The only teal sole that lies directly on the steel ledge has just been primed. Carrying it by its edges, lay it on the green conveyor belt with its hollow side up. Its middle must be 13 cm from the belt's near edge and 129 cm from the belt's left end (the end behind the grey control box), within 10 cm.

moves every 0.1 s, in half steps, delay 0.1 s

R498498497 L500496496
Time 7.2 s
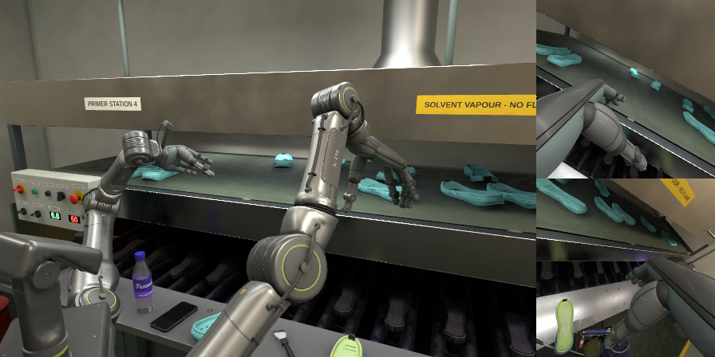C513 R560565447500600500594500534114t518487647i525624648m505625649r485625645l467623622e507573388 L454563542583551520520507402114t518513647i525376648m505376649r485375645l467377622e364594542

L500494496e503500501
R498492497 L500490496e500494500
R497484495e498484501 L500482496e497484499
R497474495e498474501 L500472496e501476502
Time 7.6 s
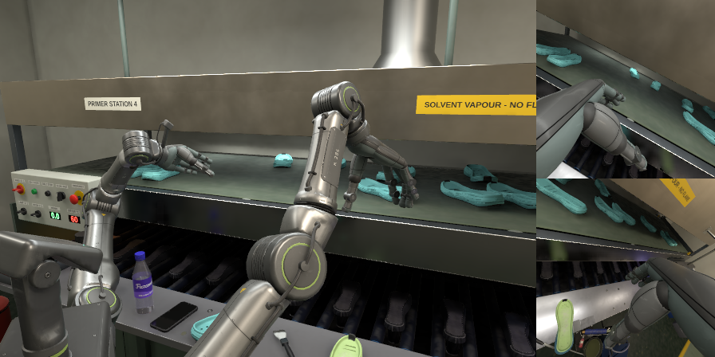C513 R560564447500600500594500534114t518487647i525624648m505625649r485625645l467623622e507572388 L454562542583551520519507402114t518513647i525376648m505376649r485375645l467377622e364593542

R497464495e498466501 L500462496e503468501
R498456497e497456502 L500454496e503458501
R498448497e494446501 L500444496e517458509
R498440497e491436501 L500436496e551464523
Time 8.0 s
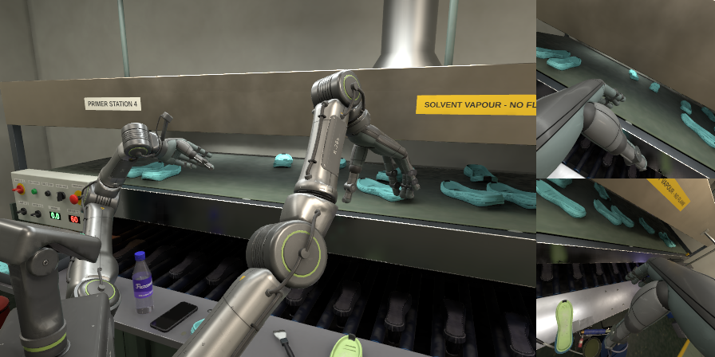C513 R560557447500600500594500534114t518487647i525624648m505625649r485625645l467623622e506565388 L454555542583551520520507402114t518513647i525376648m505376649r485375645l467377622e365586542

R497432495e484424500 L500430496e577470531
R498434497e484426500 L501432495e564466525
R500438496e487432501 L501436495e535456512
R497442495e494442501 L500440496e509450504
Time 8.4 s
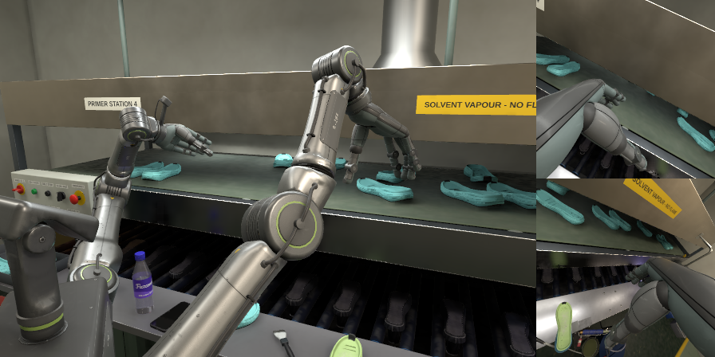C513 R560546447500600500594500534114t518487647i525624648m505625649r485625645l467623622e504553387 L454544542583551520519507402114t518513647i525376648m505376649r485375645l467377622e375580546

R496444493e497444502 L499442494e501448502
R497444495e497446502 L500442496e500448500
R498446497e497444502 L500442496e500446500
R498444497e495442503 L501440497e498446501
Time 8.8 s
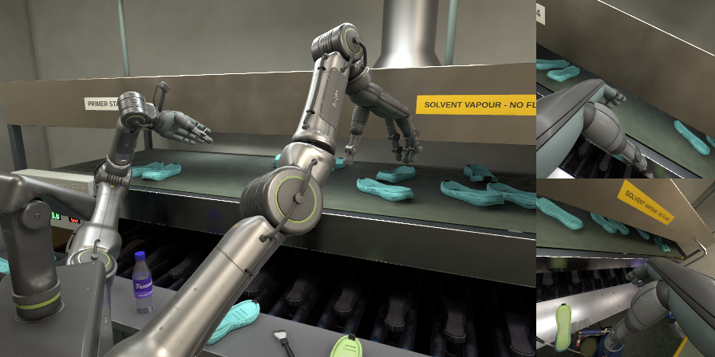C513 R560537447500600500594500534114t518487647i525624648m505625649r485625645l467623622e505544387 L454535542583551520519507402114t518513647i525376648m505376649r485375645l467377622e375571546

R497442495e494440501 L500440496e498446501
R497444495e497444502 L500442496e497446499
R497442495e497442502 L499442494e498446501
R497446495e499448503 L499442494e495446499
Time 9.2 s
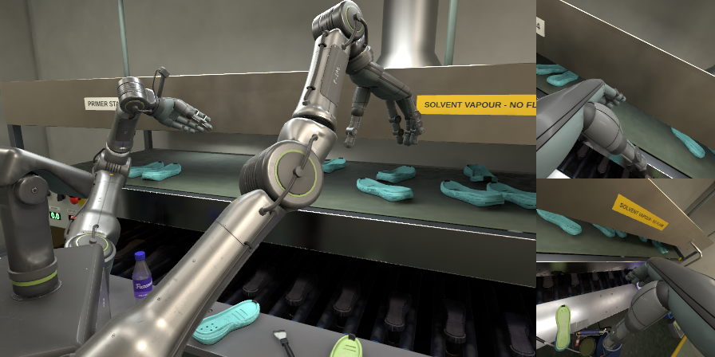C513 R560527447500600500594500534114t518487647i525624648m505625649r485625645l467623622e505534387 L454525542583551520519507402114t518513647i525376648m505376649r485375645l467377622e375561546

R497444495e497442502 L500440496e500446500
R497446495e499446503 L500442496e495446499
R497444495e494442501 L500440496e501448502
R497446495e497444502 L500442496e496446500
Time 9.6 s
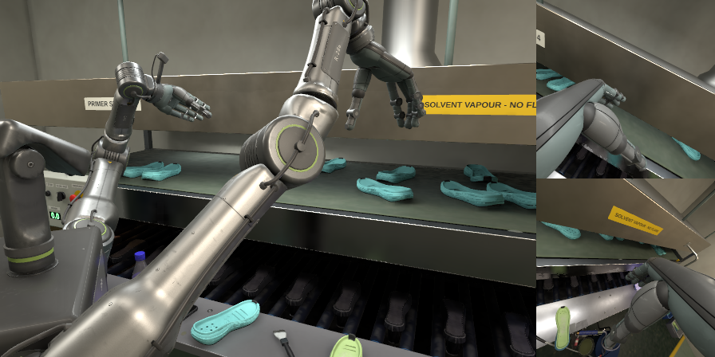C513 R560518447500600500594500534114t518487647i525624648m505625649r485625645l467623622e505525387 L454516542583551520519507402114t518513647i525376648m505376649r485375645l467377622e374551546

R497444495e494442501 L499442494e501448502
R497442495e492438502 L500440496e501448502
R497442495e492438502 L499440494e503448501
R497444495e497444502 L500442496e496446500
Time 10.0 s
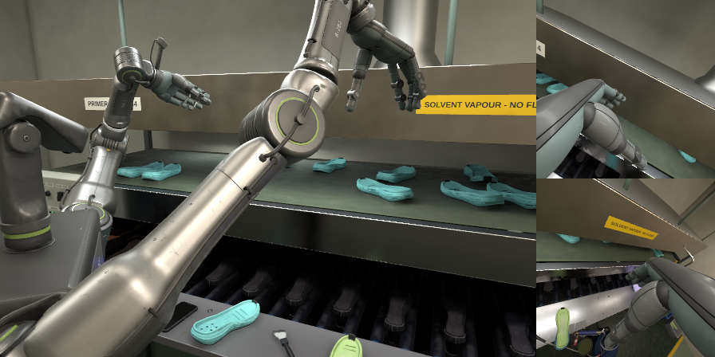C513 R560508447500600500594500534114t518487647i525624648m505625649r485625645l467623622e505515387 L454506542583551520519507402114t518513647i525376648m505376649r485375645l467377622e375542546

R497444495e495442503 L499440494e498446501
R497444495e497444502 L500440496e498446501
R497442495e494440501 L500438496e501446502
R497442495e494440501 L500440496e500446500
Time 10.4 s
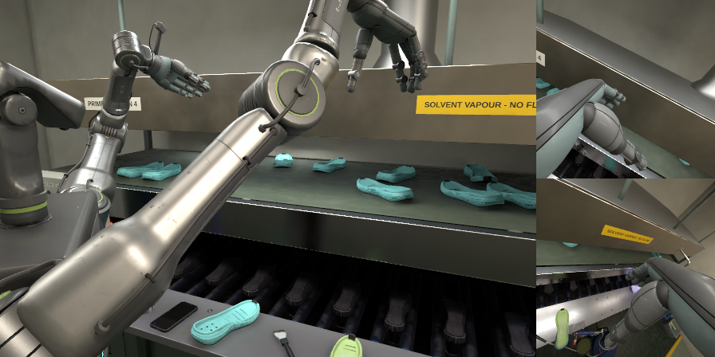C513 R560499447500600500594500534114t518487647i525624648m505625649r485625645l467623622e505506387 L454497542583551520519507402114t518513647i525376648m505376649r485375645l467377622e375533546

R497444495e495442503 L499442494e498446501
R497444495e494440501 L499440494e500446500
R497444495e497444502 L497442495e497446499
R497444495e497444502 L498442497e498448501
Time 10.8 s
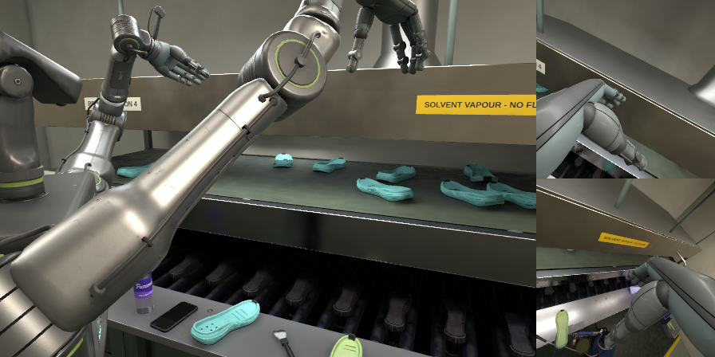C513 R560489447500600500594500534114t518487647i525624648m505625649r485625645l467623622e505497387 L454487542583551520519507402114t518513647i525376648m505376649r485375645l467377622e375523546

R497446495e497444502 L500444496e498448501
R497450495e500450504 L500446496e481444495
R497456495e509462504 L500452496e431428474
R497464495e510472505 L499460494e423430469
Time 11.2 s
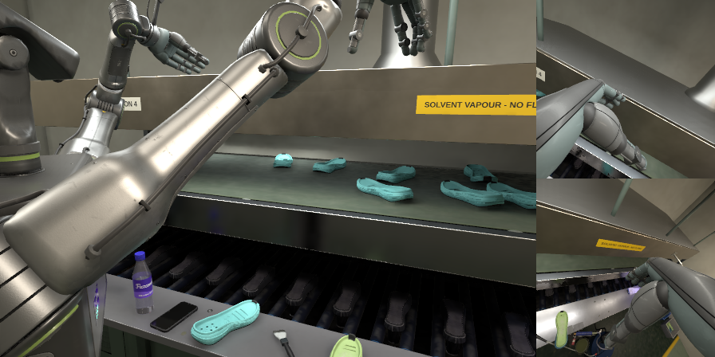C513 R560481447500600500594500534114t518487647i525624648m505625649r485625645l467623622e506489387 L455479542583551520519507402114t518513647i525376648m505376649r485375645l467377622e371513545

R496474493e505478504 L496470493e446450476
R496484493e497482502 L496480493e480476491
Re494488501 L500488496e499494498
Le504500502
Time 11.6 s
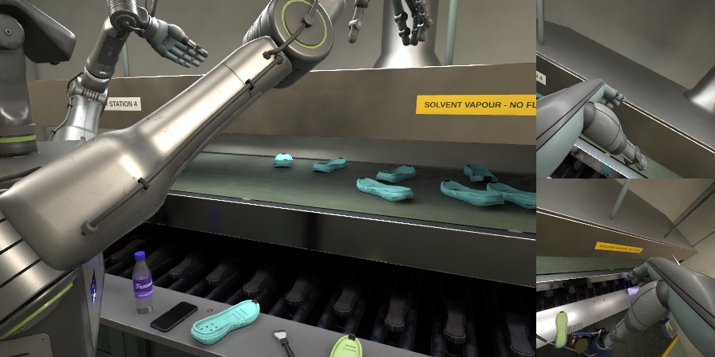C513 R560478447500600500594500534114t518487647i525624648m505625649r485625645l467623622e507486388 L454475542583551520519507402114t518513647i525376648m505375649r485375645l467377622e364506542

L501496497
Le504502502
hold
hold
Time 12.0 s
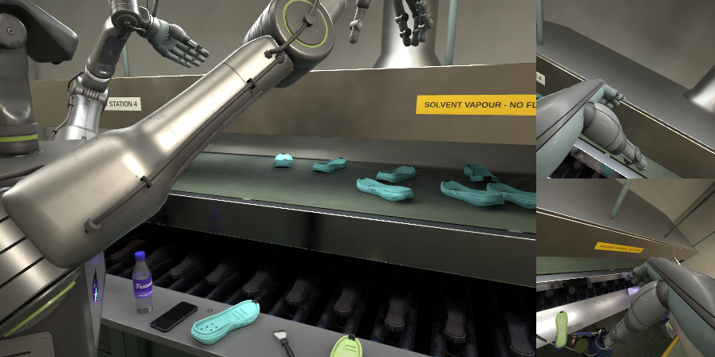C513 R560478447500600500594500534114t518487647i525624648m505625649r485625645l467623622e507486388 L454476542583551520520507402114t518513647i525376648m505375649r485375645l467377622e364506542

L508512493492498498500e467484480
L518530491483496494500e457476475
L526548489474494492500e460476473
L533570485462490488500e487486489
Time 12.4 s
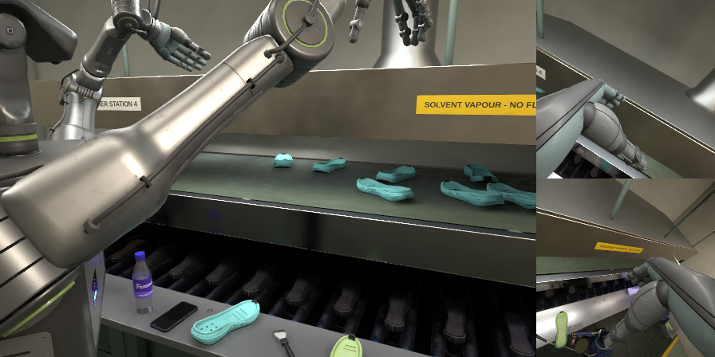C513 R560478447500600500594500534114t518487647i525624648m505625649r485625645l467623622e507486388 L457480542584551518521499402114t518513647i525376648m505375649r485375645l467377622e358503539

L543592486451484485500e505500501
L551618488442476481500e522512513
L555634490438470479500e523514514
L551646492437466480500e523522514
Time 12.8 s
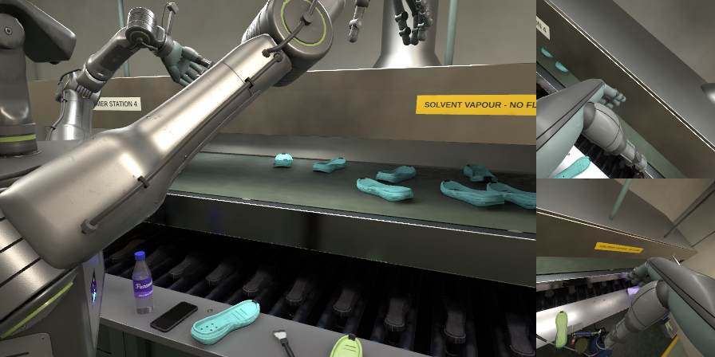C513 R560477447500600500594500534114t518487647i525624648m505625649r485625645l467623622e507486388 L466498540588546513531466411114t518513647i525376648m505375649r485375645l467377622e360504539

L545650494438464479500e533538527
L538652494438462479500e537552534
L534652494440462478500
L531654493441462479500
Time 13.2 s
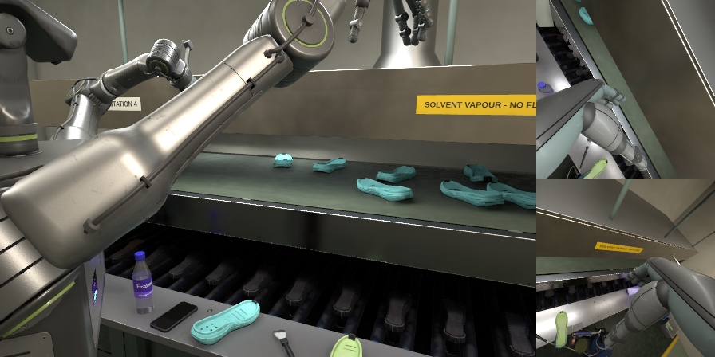C513 R560477447500600500594500534114t518487647i525624648m505625649r485625645l467623622e507486388 L474524539591539517540433437114t518513647i525376648m505375649r485375645l467377622e365510544

L526656489441462479500
L521656485439464480500
L518656483439464480500
L512656477438464481500
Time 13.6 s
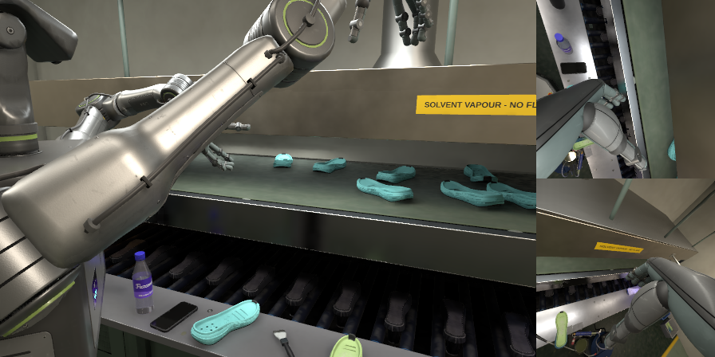C513 R560478447500600500594500534114t518487647i525624648m505625649r485625645l467623622e507486388 L479551538591535523540412474114t518513647i525376648m505375649r485375645l467377622e368521548

L509656472436464482500
L506654466433464482500
L503654463430464481500
L499650463430464481500
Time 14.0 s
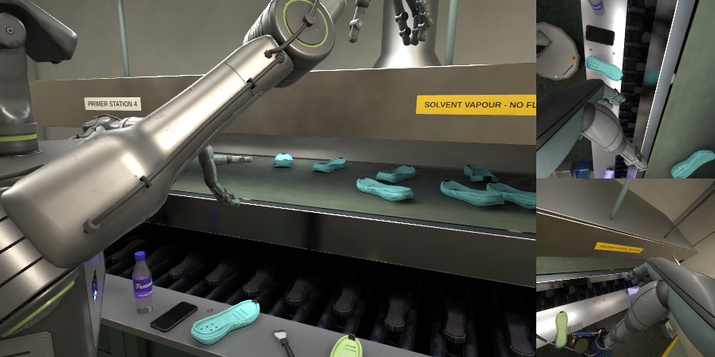C513 R560477447500600500594500534114t518487647i525624648m505625649r485625645l467623622e507486388 L481578534589534529530406517114t518513647i525376648m505375649r485375645l467377622e368540551

L496644463429464482500
L492638463430462484500
L488634465430462484500
L486630469431460483500
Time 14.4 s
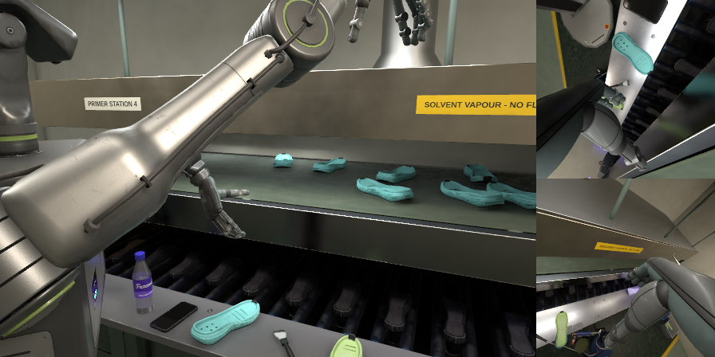C513 R560477447500600500594500534114t518487647i525624648m505625649r485625645l467623622e507486388 L480603528586538534512420559114t518513647i525376648m505375649r485375645l467377622e361563549

L483626471433458482500
L479624473433456482500
L474624476435456481500
L469624479435454481500
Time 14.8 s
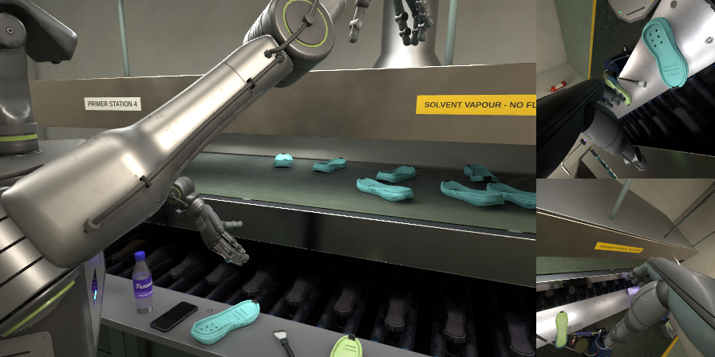C513 R560477447500600500594500534114t518487647i525624648m505625649r485625645l467623622e507486388 L477625524581544539486450585114t518513647i525376648m505375649r485375645l467377622e350587538

L464624482438452481500
L456626485440448482500
L451626485444448485500
L448620487450450486500
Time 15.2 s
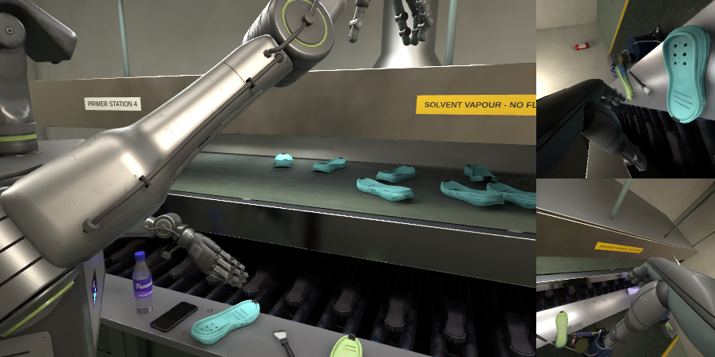C513 R560477447500600500594500534114t518487647i525624648m505625649r485625645l467623622e507486388 L470647522573551545456485589114t518513647i525376648m505375649r485375645l467377622e338608518

L450610486458454488500
L452592487466460490500
L461574489474468492500
L474544492484478496500
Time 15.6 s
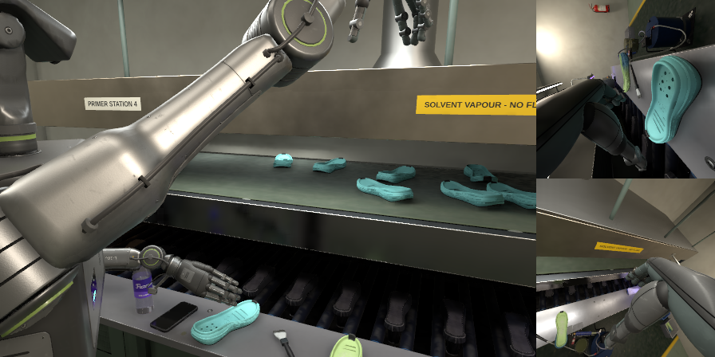C513 R560477447500600500594500534114t518487647i525624648m505625649r485625645l467623622e507486388 L462664520565557550435508576114t518513647i525376648m505375649r485375645l467377622e330620499

L487520494
hold
hold
L499498498
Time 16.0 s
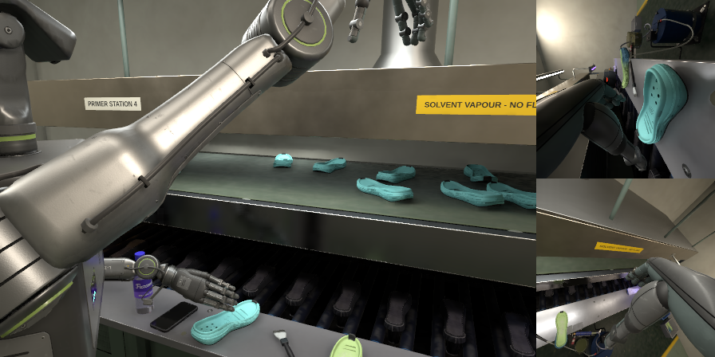C513 R560477447500600500594500534114t518487647i525624648m505625649r485625645l467623622e507486388 L460667520563559551432511572114t518513647i525376648m505375649r485375645l467377622e329622495

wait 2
L505506492503498501500t500497501i500503501m500503500r500503500l500502501
L512514488504492502500i500502501m500501500r500505500l500503502
L516528484506486506500t500487503i500507502m500504500
L516538484507482508500t500498500i500502500m500502500r500501500l500501500
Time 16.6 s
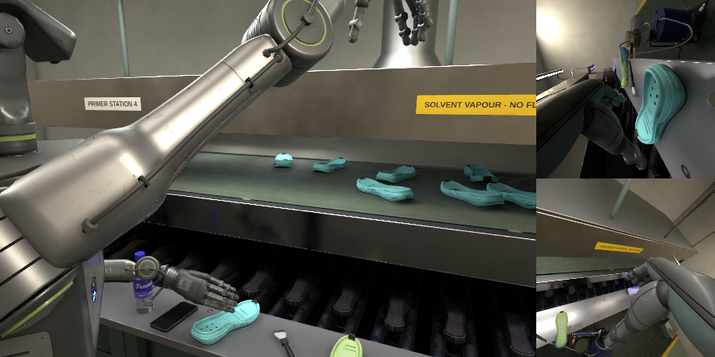C513 R560477447500600500594500534114t518487647i525624648m505625649r485625645l467623622e507486388 L461669519561558553430509571114t518510648i525379649m505377649r485379645l467379624e331626491

L514552485507482508500t500494501i500502500m500503500r500501500l500501500
L511562487506484506500t500488502i500504500m500505500
L507560491t500503499i500495498m500501500
L503548493t500506499
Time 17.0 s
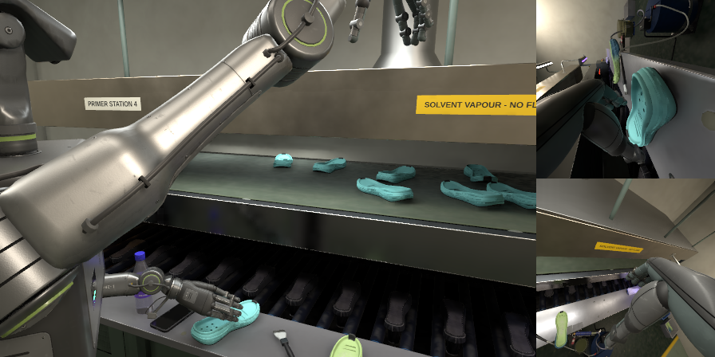C513 R560477447500600500594500534114t518487647i525624648m505625649r485625645l467623622e507486388 L463678517553559561423504563095t518499650i525390652m505382649r485380645l468384626e337636478

L500528496
L498512497
R497498495 Li500495498
Li501494497
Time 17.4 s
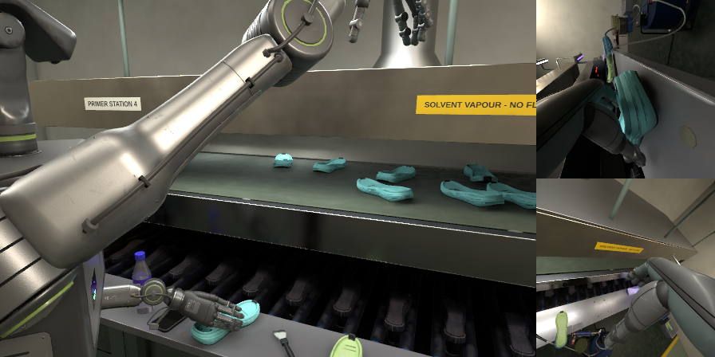C513 R560477447500600500594500534114t518487647i525624648m505625649r485625645l467623622e507486388 L464684517552558562422503563107t518508648i525385651m505380649r485380645l468385626e338637476

Li501492497
Li501491496
Li500494498
L499498498i500497499
L498496497i500498499
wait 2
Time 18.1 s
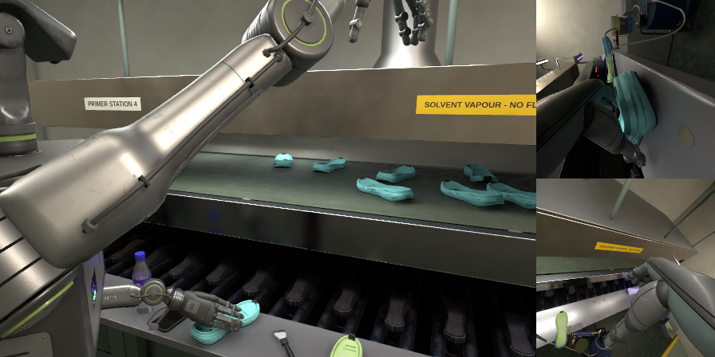C513 R560477447500600500594500534114t518487647i525624648m505625649r485625645l467623622e507486388 L463684517552559562422503563107t518508648i525385651m505380649r485380645l468385626e337637476

hold
Li500494498m500502500r500502500l499503501
Lt500496500i500497498m500505500r500505500l500506503
Lt500493500i500501498m500509500r500509500l500508503
Lt500490499i500504498m500510500r500510500l500508502
Lt500490499m500511500r500511500l500509501
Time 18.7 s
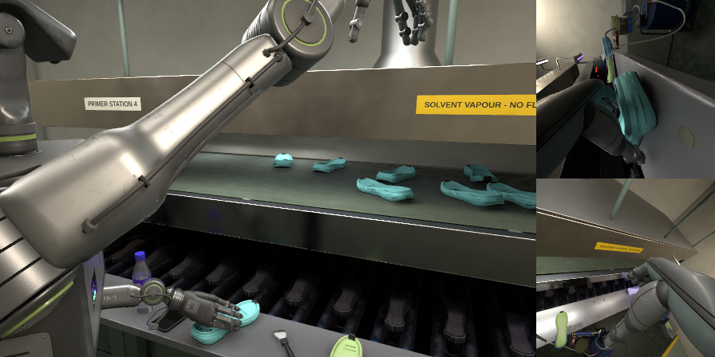C513 R560477447500600500594500534114t518487647i525624648m505625649r485625645l467623622e507486388 L463684517552559562422503563098t518503649i525387651m505387649r485387645l468393629e337637476

Lt500490500i500505499m500511500r500511500l500510500
Lt500490500i500507500m500511500r500511500l500510500
Lt500489500i500510500m500499500r500511500l500510500
Lt500489500i500511500m500495500r500511500l500504500
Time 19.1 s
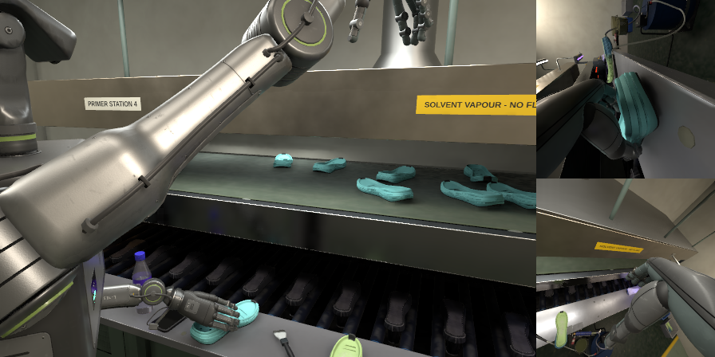C513 R560477447500600500594500534114t518487647i525624648m505625649r485625645l467623622e507486388 L463683517552559562422503563077t518491648i525394649m505398649r485400645l468406630e337637476

Lt500502500i500511500r500511500l500504500
Lt500501500i500501500m500501500r500496500l500491500
Lt500492500i500504500m500505500r500493500
Lt501479499i500505500m500507500
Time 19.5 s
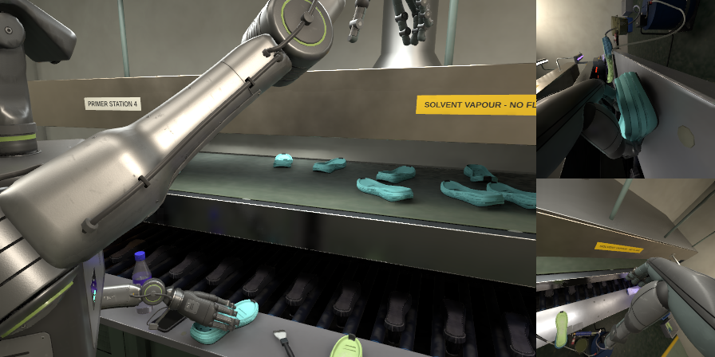C513 R560477447500600500594500534114t518487647i525624648m505625649r485625645l467623622e507486388 L463683517552559562422503563076t518491648i525401649m505394649r485407645l467405631e337637476

Lt501475497i500509499m500507499
Lt501479497i500511499
Lt501479497i500514499m500509499r500502500l500502500
Li500515499m500510499r500503500
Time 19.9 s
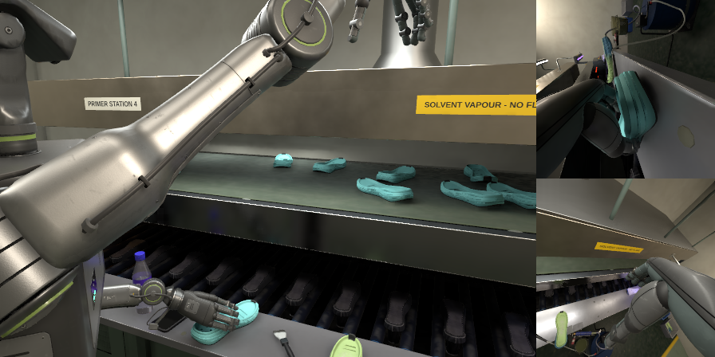C513 R560477447500600500594500534114t518487647i525624648m505625649r485625645l467623622e507486388 L463684517552559562422503563066t518483648i525400649m505397649r485404645l468402630e337637476

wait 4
Lt501479497i499514499m500509499r500502500l500502500
L499494498
L501476497
L503452498
L510422497
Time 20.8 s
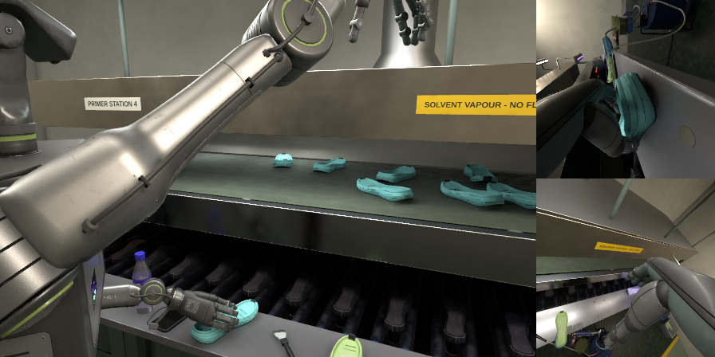C513 R560477447500600500594500534114t518487647i525624648m505625649r485625645l467623622e507486388 L463682517552559562422503563061t519481648i525404649m504400649r485407645l468404630e337636477

L516402495
L526386493502502499500
L537378492501504497500
L546376491501506497500
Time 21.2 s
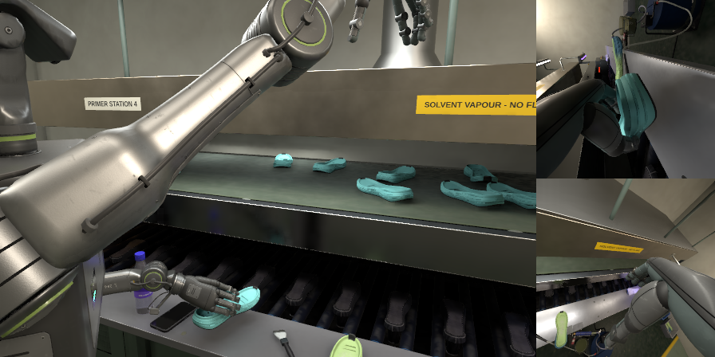C513 R560477447500600500594500534114t518487647i525624648m505625649r485625645l467623622e507486388 L467666516553558562423503563059t519480648i524404649m504401649r485407645l468404630e338633487

L553378491502506496500t499482497m501508499r500501500l500501500
L556382492502506496500t499481497i500514499m501509499r500502500l500502500
L560382492502508496500
L563384492501510497500
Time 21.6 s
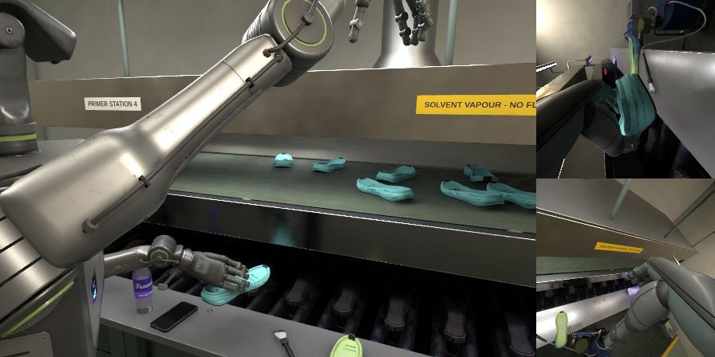C513 R560477447500600500594500534114t518487647i525624648m505625649r485625645l467623622e507486388 L476646515556557560425504566058t518480648i525405649m505402649r485408645l468406630e347629502

L568386492501510497500
L568388492500510496500
L570388493501510495500
L571388495501510495500
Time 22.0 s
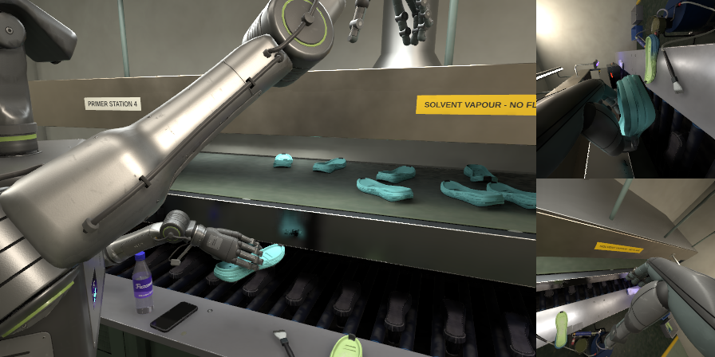C513 R560477447500600500594500534114t518487647i525624648m505625649r485625645l467623622e507486388 L488627514560556557429505570057t518479648i525406650m505402649r485409645l468406630e363624517

L570388496502510496500
L571388497501510497500
L569388498501512497500
L567390502500510496500
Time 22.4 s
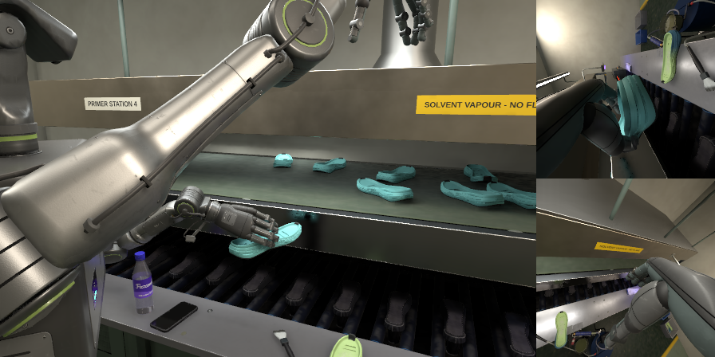C513 R560477447500600500594500534114t518487647i525624648m505625649r485625645l467623622e507486388 L500608514564555553433506574057t518479648i525406650m505402649r485409645l468406630e382616529

L560394503501510497500
L550406505501508497500
L538422505
L523450503
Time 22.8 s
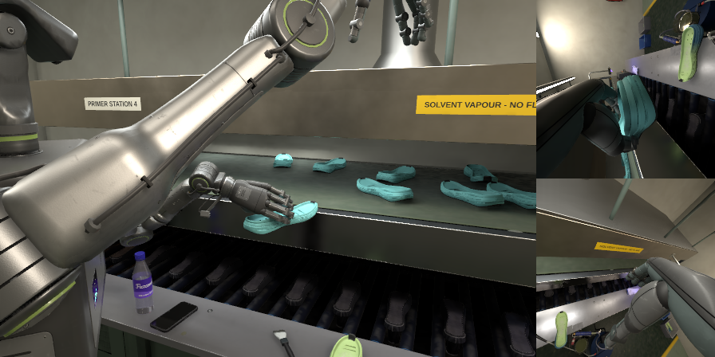C513 R560477447500600500594500534114t518487647i525624648m505625649r485625645l467623622e507486388 L511592515568554550438507578057t518479648i525406650m505403649r485409645l468406630e396606537

L509472499
hold
Lt501481497r500501500l500501500
hold
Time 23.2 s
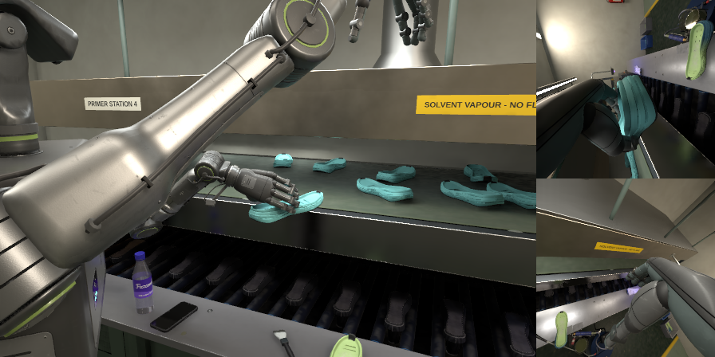C513 R560477447500600500594500534114t518487647i525624648m505625649r485625645l467623622e507486388 L513587515568554549438507578056t518479648i525406650m505403649r485409645l468406630e398603538

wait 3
L498498497
hold
hold
L498498520
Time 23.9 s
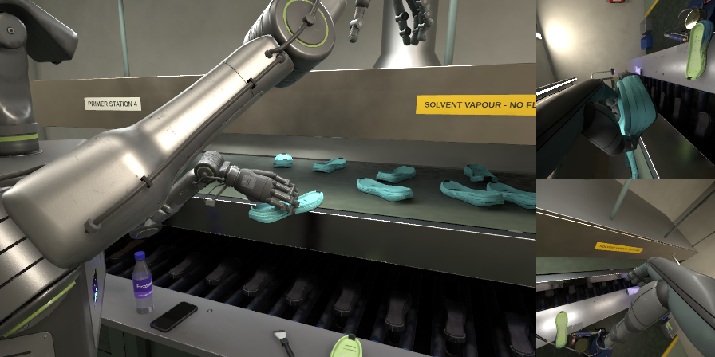C513 R560477447500600500594500534114t518487647i525624648m505625649r485625645l467623622e507486388 L513587515569554549438507578056t518479648i525406650m505403649r485409645l468407630e398604538

L496498547
L492498577
L492498596
L491498610500500500500
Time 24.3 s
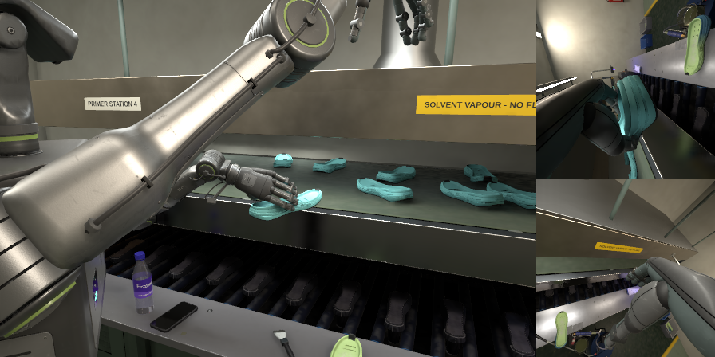C513 R560477447500600500594500534114t518487647i525624648m505625649r485625645l467623622e507486388 L512587526568554549438507578056t518479648i525406650m505403649r485410645l468407630e389595543

L492498619
L491498625
L489498626501500502500
L490500627
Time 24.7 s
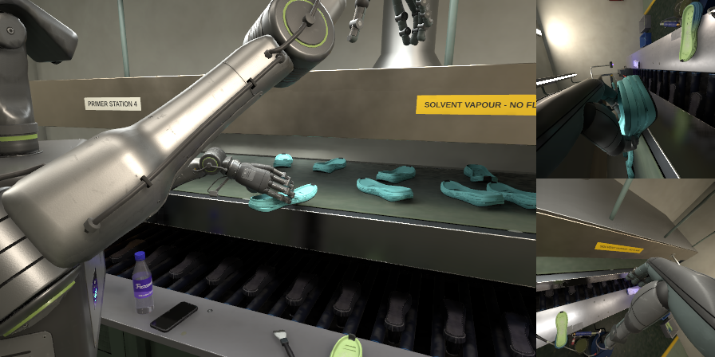C513 R560477447500600500594500534114t518487647i525624648m505625649r485625645l467623622e507486388 L511588547568554549439507579056t518479648i525406650m505403649r485410645l468407630e380582548

L490500627
L490500627
L489502626501498502500
L491502625
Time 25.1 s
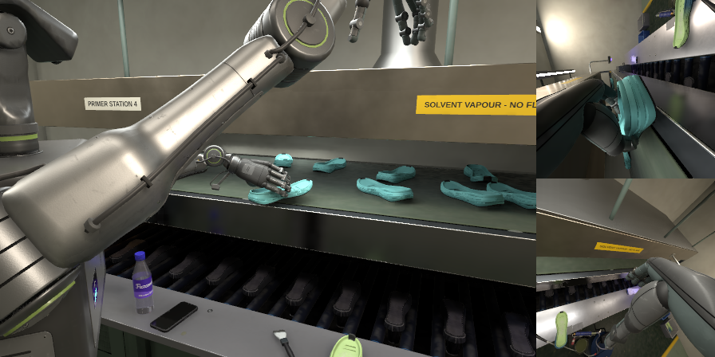C513 R560477447500600500594500534114t518487647i525624648m505625649r485625645l467623622e507486388 L510589570568555548439507579056t518479648i525406650m505403649r485410645l468407630e379577549

L491504622501498502500
L492504615501498502500
L493504605502498503500
L494506587500498504500
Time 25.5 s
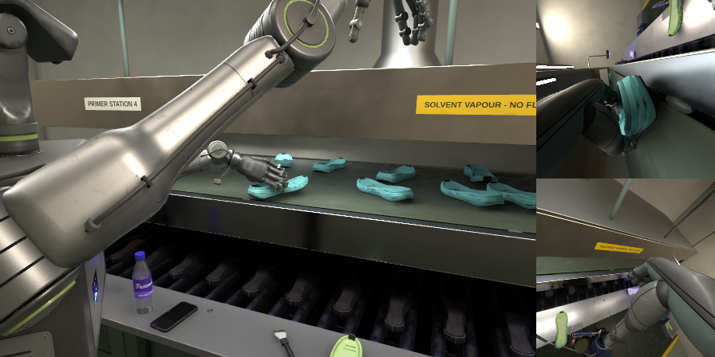C513 R560477447500600500594500534114t518487647i525624648m505625649r485625645l467623622e507486387 L509590590567556549438506579056t518479648i525406650m505403649r485410645l468407630e385576550

L494508571500498504500
L496512547500498504500
L498514527501498506500
L497510511
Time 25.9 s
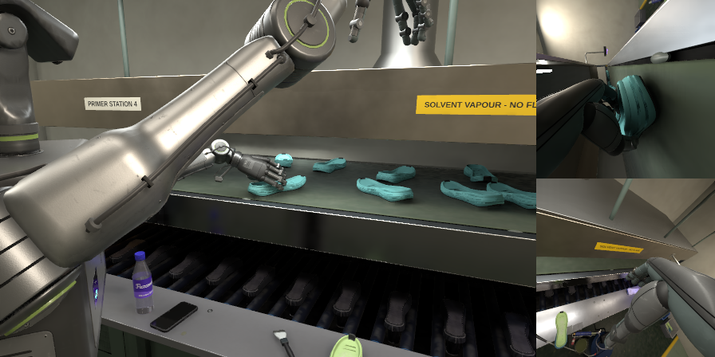C513 R560477447500600500594500534114t518487647i525624648m505625649r485625645l467623622e507486387 L509593601565558549438504578056t518479648i525406650m505403649r485410645l468407630e392577550

hold
hold
L498498497
hold
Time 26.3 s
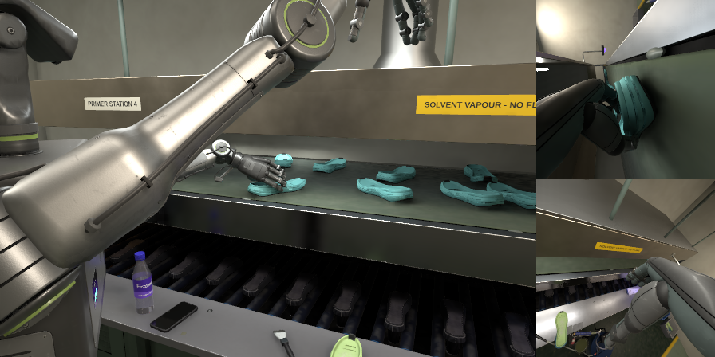C513 R560477447500600500594500534114t518487647i525624648m505625649r485625645l467623622e507486387 L508593601564559549437503578056t518479648i525406650m505403649r485410645l468407630e392577550

hold
Lt501490498i500506499m500504499
Lt500499500i501500500m500500501
Lt500501500i500499500m500499500r500499500l500499500
Li500499500m500499500
Lt500501500i500499500m500499500r500498500l500498500
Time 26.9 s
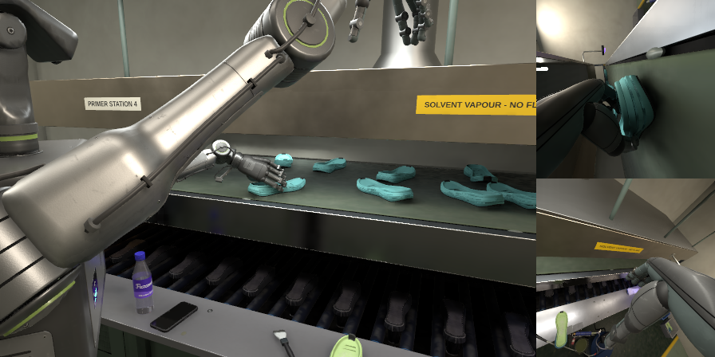C513 R560477447500600500594500534114t518487647i525624648m505625649r485625645l467623622e507486387 L508594601564559549437503578060t518481648i525405650m505401650r485409645l467407630e392577550

Li500499500m500499500r500498500l500498500
Lt500504500i500496500m500495500r500494500l500495500
Lt500510500i500492500m500491499r500489500l501493500
Lt500515499i500489499m500489499r500487500l500488499
Lt500514500i500489500m500489500r500487500l500488498
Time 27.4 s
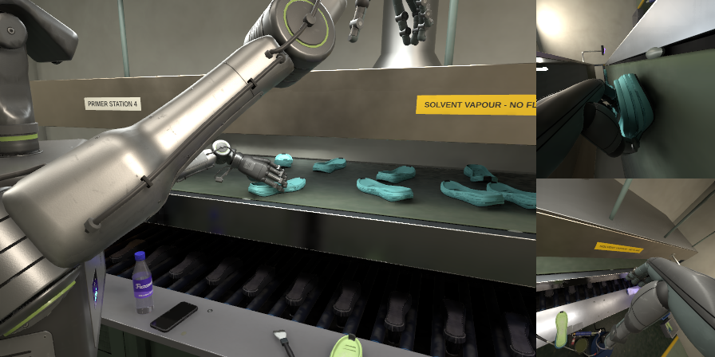C513 R560477447500600500594500534114t518487647i525624648m505625649r485625645l467623622e507486387 L508594601564559549437503578073t518488648i525398650m505394649r485400645l468400630e392577550

Lt500511500i500490500m500490500r500488500l499488497
Lt500509500i500491500m500490500r500489500l500490496
Lt500510500i500493500m500490500r500489500l500491496
Lt500510499i500494500m500492500r500490500l500492496
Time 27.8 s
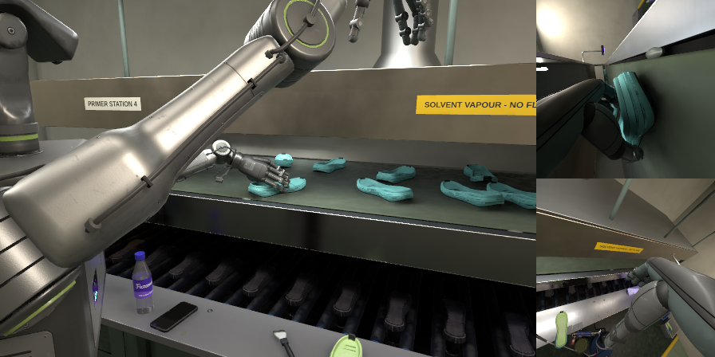C513 R560477447500600500594500534114t518487647i525624648m505625649r485625645l467623622e507486387 L508594601564559549437503578101t518503648i525385649m505381649r485385645l467385627e392577550

Lt500508499i500496500r500492500l499493496
Li500496500r500495500
Li500495499
Lt500501500
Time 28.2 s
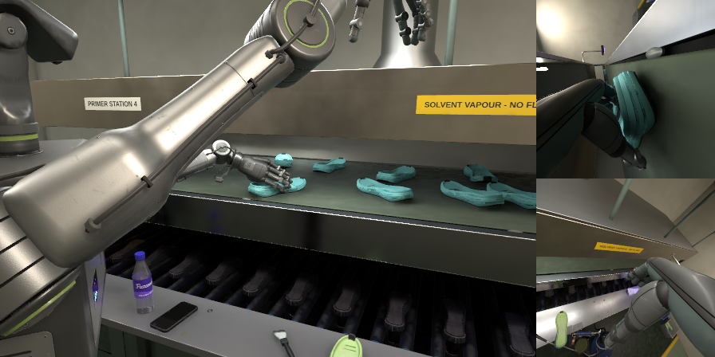C513 R560477447500600500594500534114t518487647i525624648m505625649r485625645l467623622e507486387 L508594601564559549437503578114t518513647i525377649m505375649r485375645l467380624e392577550

hold
hold
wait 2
L497490495503500498500
L495478491506500494500
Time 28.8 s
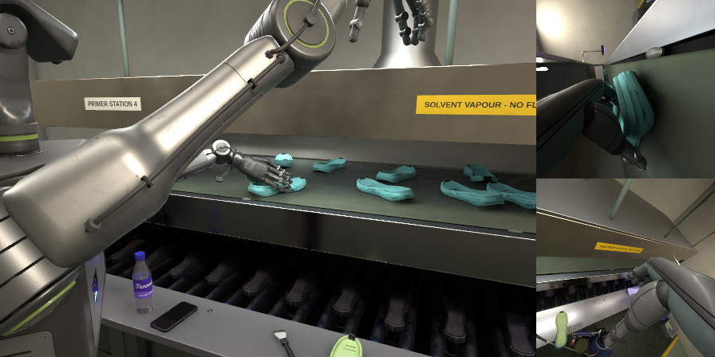C513 R560477447500600500594500534114t518487647i525624648m505625649r485625645l467623622e507486387 L508593601564558549437503578114t518513647i525376648m505375649r485375645l467380624e392577550

L493470485512500488500
L491468482519500481500
L492472472525500476500
L492476463530498473500
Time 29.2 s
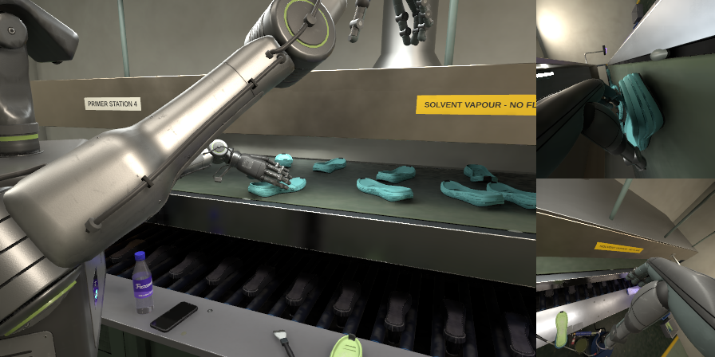C513 R560477447500600500594500534114t518487647i525624648m505625649r485625645l467623622e507486387 L508588599569547555437501578114t518513647i525376648m505375649r485375645l467380624e385576550

L489474443527498475500
L488470421519498481500
L486466406508498493500
L486468403496500505500
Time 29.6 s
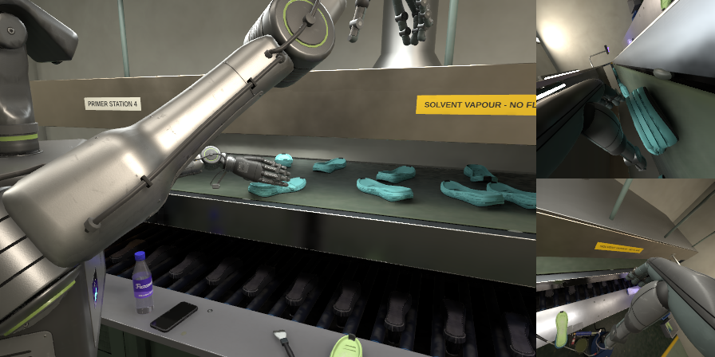C513 R560477447500600500594500534114t518487647i525624648m505625649r485625645l467623622e507486387 L506584589573532561436499577114t518513647i525376648m505375649r485375645l467380624e373573549

L487468405487500513500
L485468404481500519500
L483466398479500520500
L482464387479498520500
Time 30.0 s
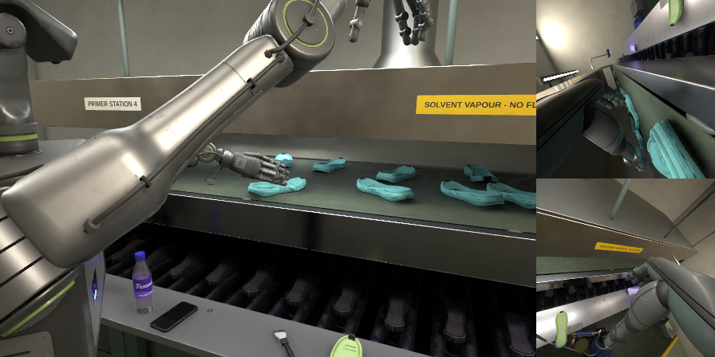C513 R560477447500600500594500534114t518487647i525624648m505625649r485625645l467623622e507486387 L504579573569544558436500577114t518513647i525376648m505375649r485375645l467380624e369563551

L480464381481500519500
L477464381485500514500
L477468392490500511500
L481474409
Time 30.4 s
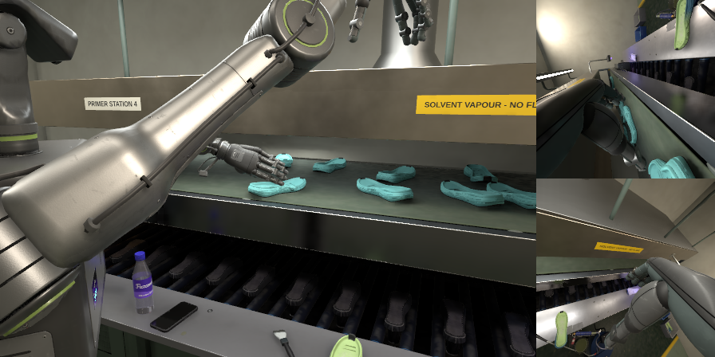C513 R560477447500600500594500534114t518487647i525624648m505625649r485625645l467623622e507486388 L500574553564555554435501576114t518513647i525376648m505375649r485375645l467380624e367551551

L486482434
L492488463
hold
hold
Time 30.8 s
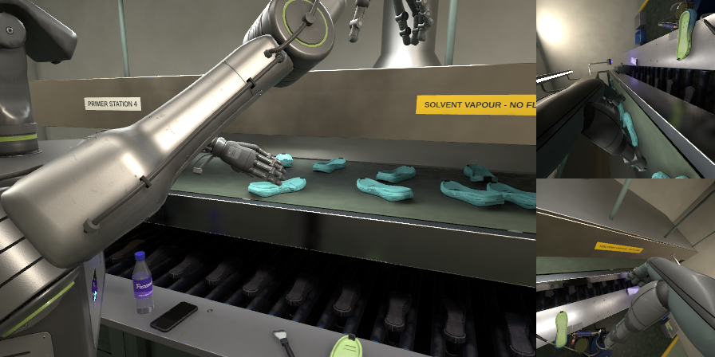C513 R560477447500600500594500534114t518487647i525624648m505625649r485625645l467623622e507486388 L499572545563556553435501576114t518513647i525376648m505375649r485375645l467380624e367547551

hold
hold
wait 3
L495496496
hold
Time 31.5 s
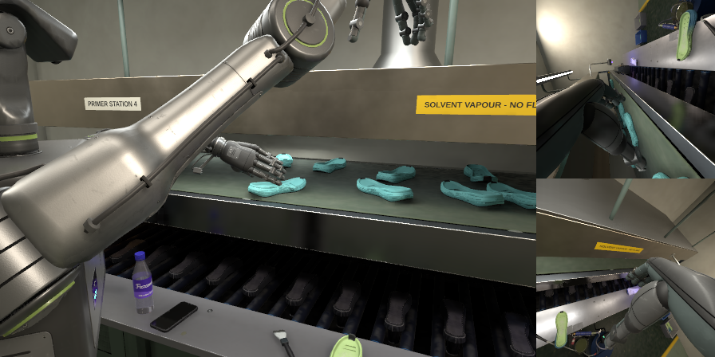C513 R560477447500600500594500534114t518487647i525624648m505625649r485625645l467623622e507486388 L499572545564556553435501576114t518513647i525376648m505375649r485375645l467380624e367547551

hold
hold
hold
hold
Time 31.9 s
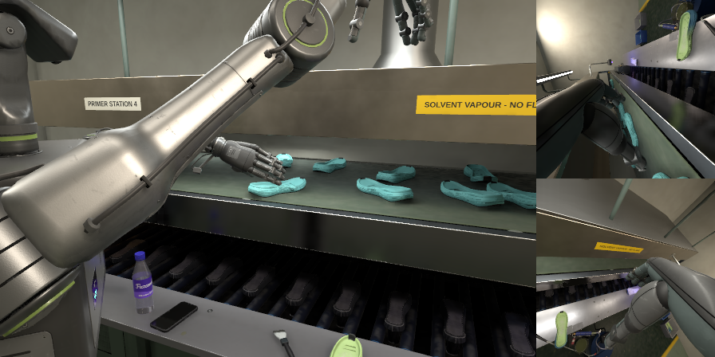C513 R560477447500600500594500534114t518487647i525624648m505625649r485625645l467623622e507486388 L499572545564556553435501576114t518513647i525376648m505375649r485375645l467380624e367546551

hold
hold
hold
hold
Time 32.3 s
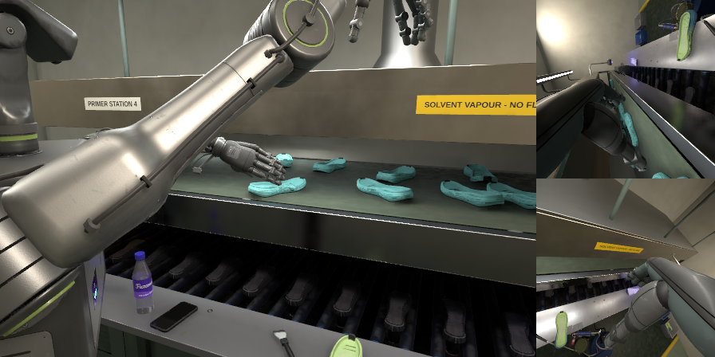C513 R560477447500600500594500534114t518487647i525624648m505625649r485625645l467623622e507486388 L499572545564556553435501576114t518513647i525376648m505375649r485375645l467380624e367547551

hold
hold
hold
hold
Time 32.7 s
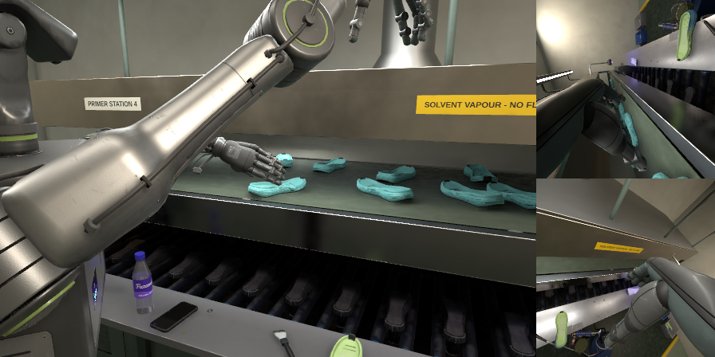C513 R560477447500600500594500534114t518487647i525624648m505625649r485625645l467623622e507486388 L499572545564556553435501576114t518513647i525376648m505375649r485375645l467380624e367547551

done
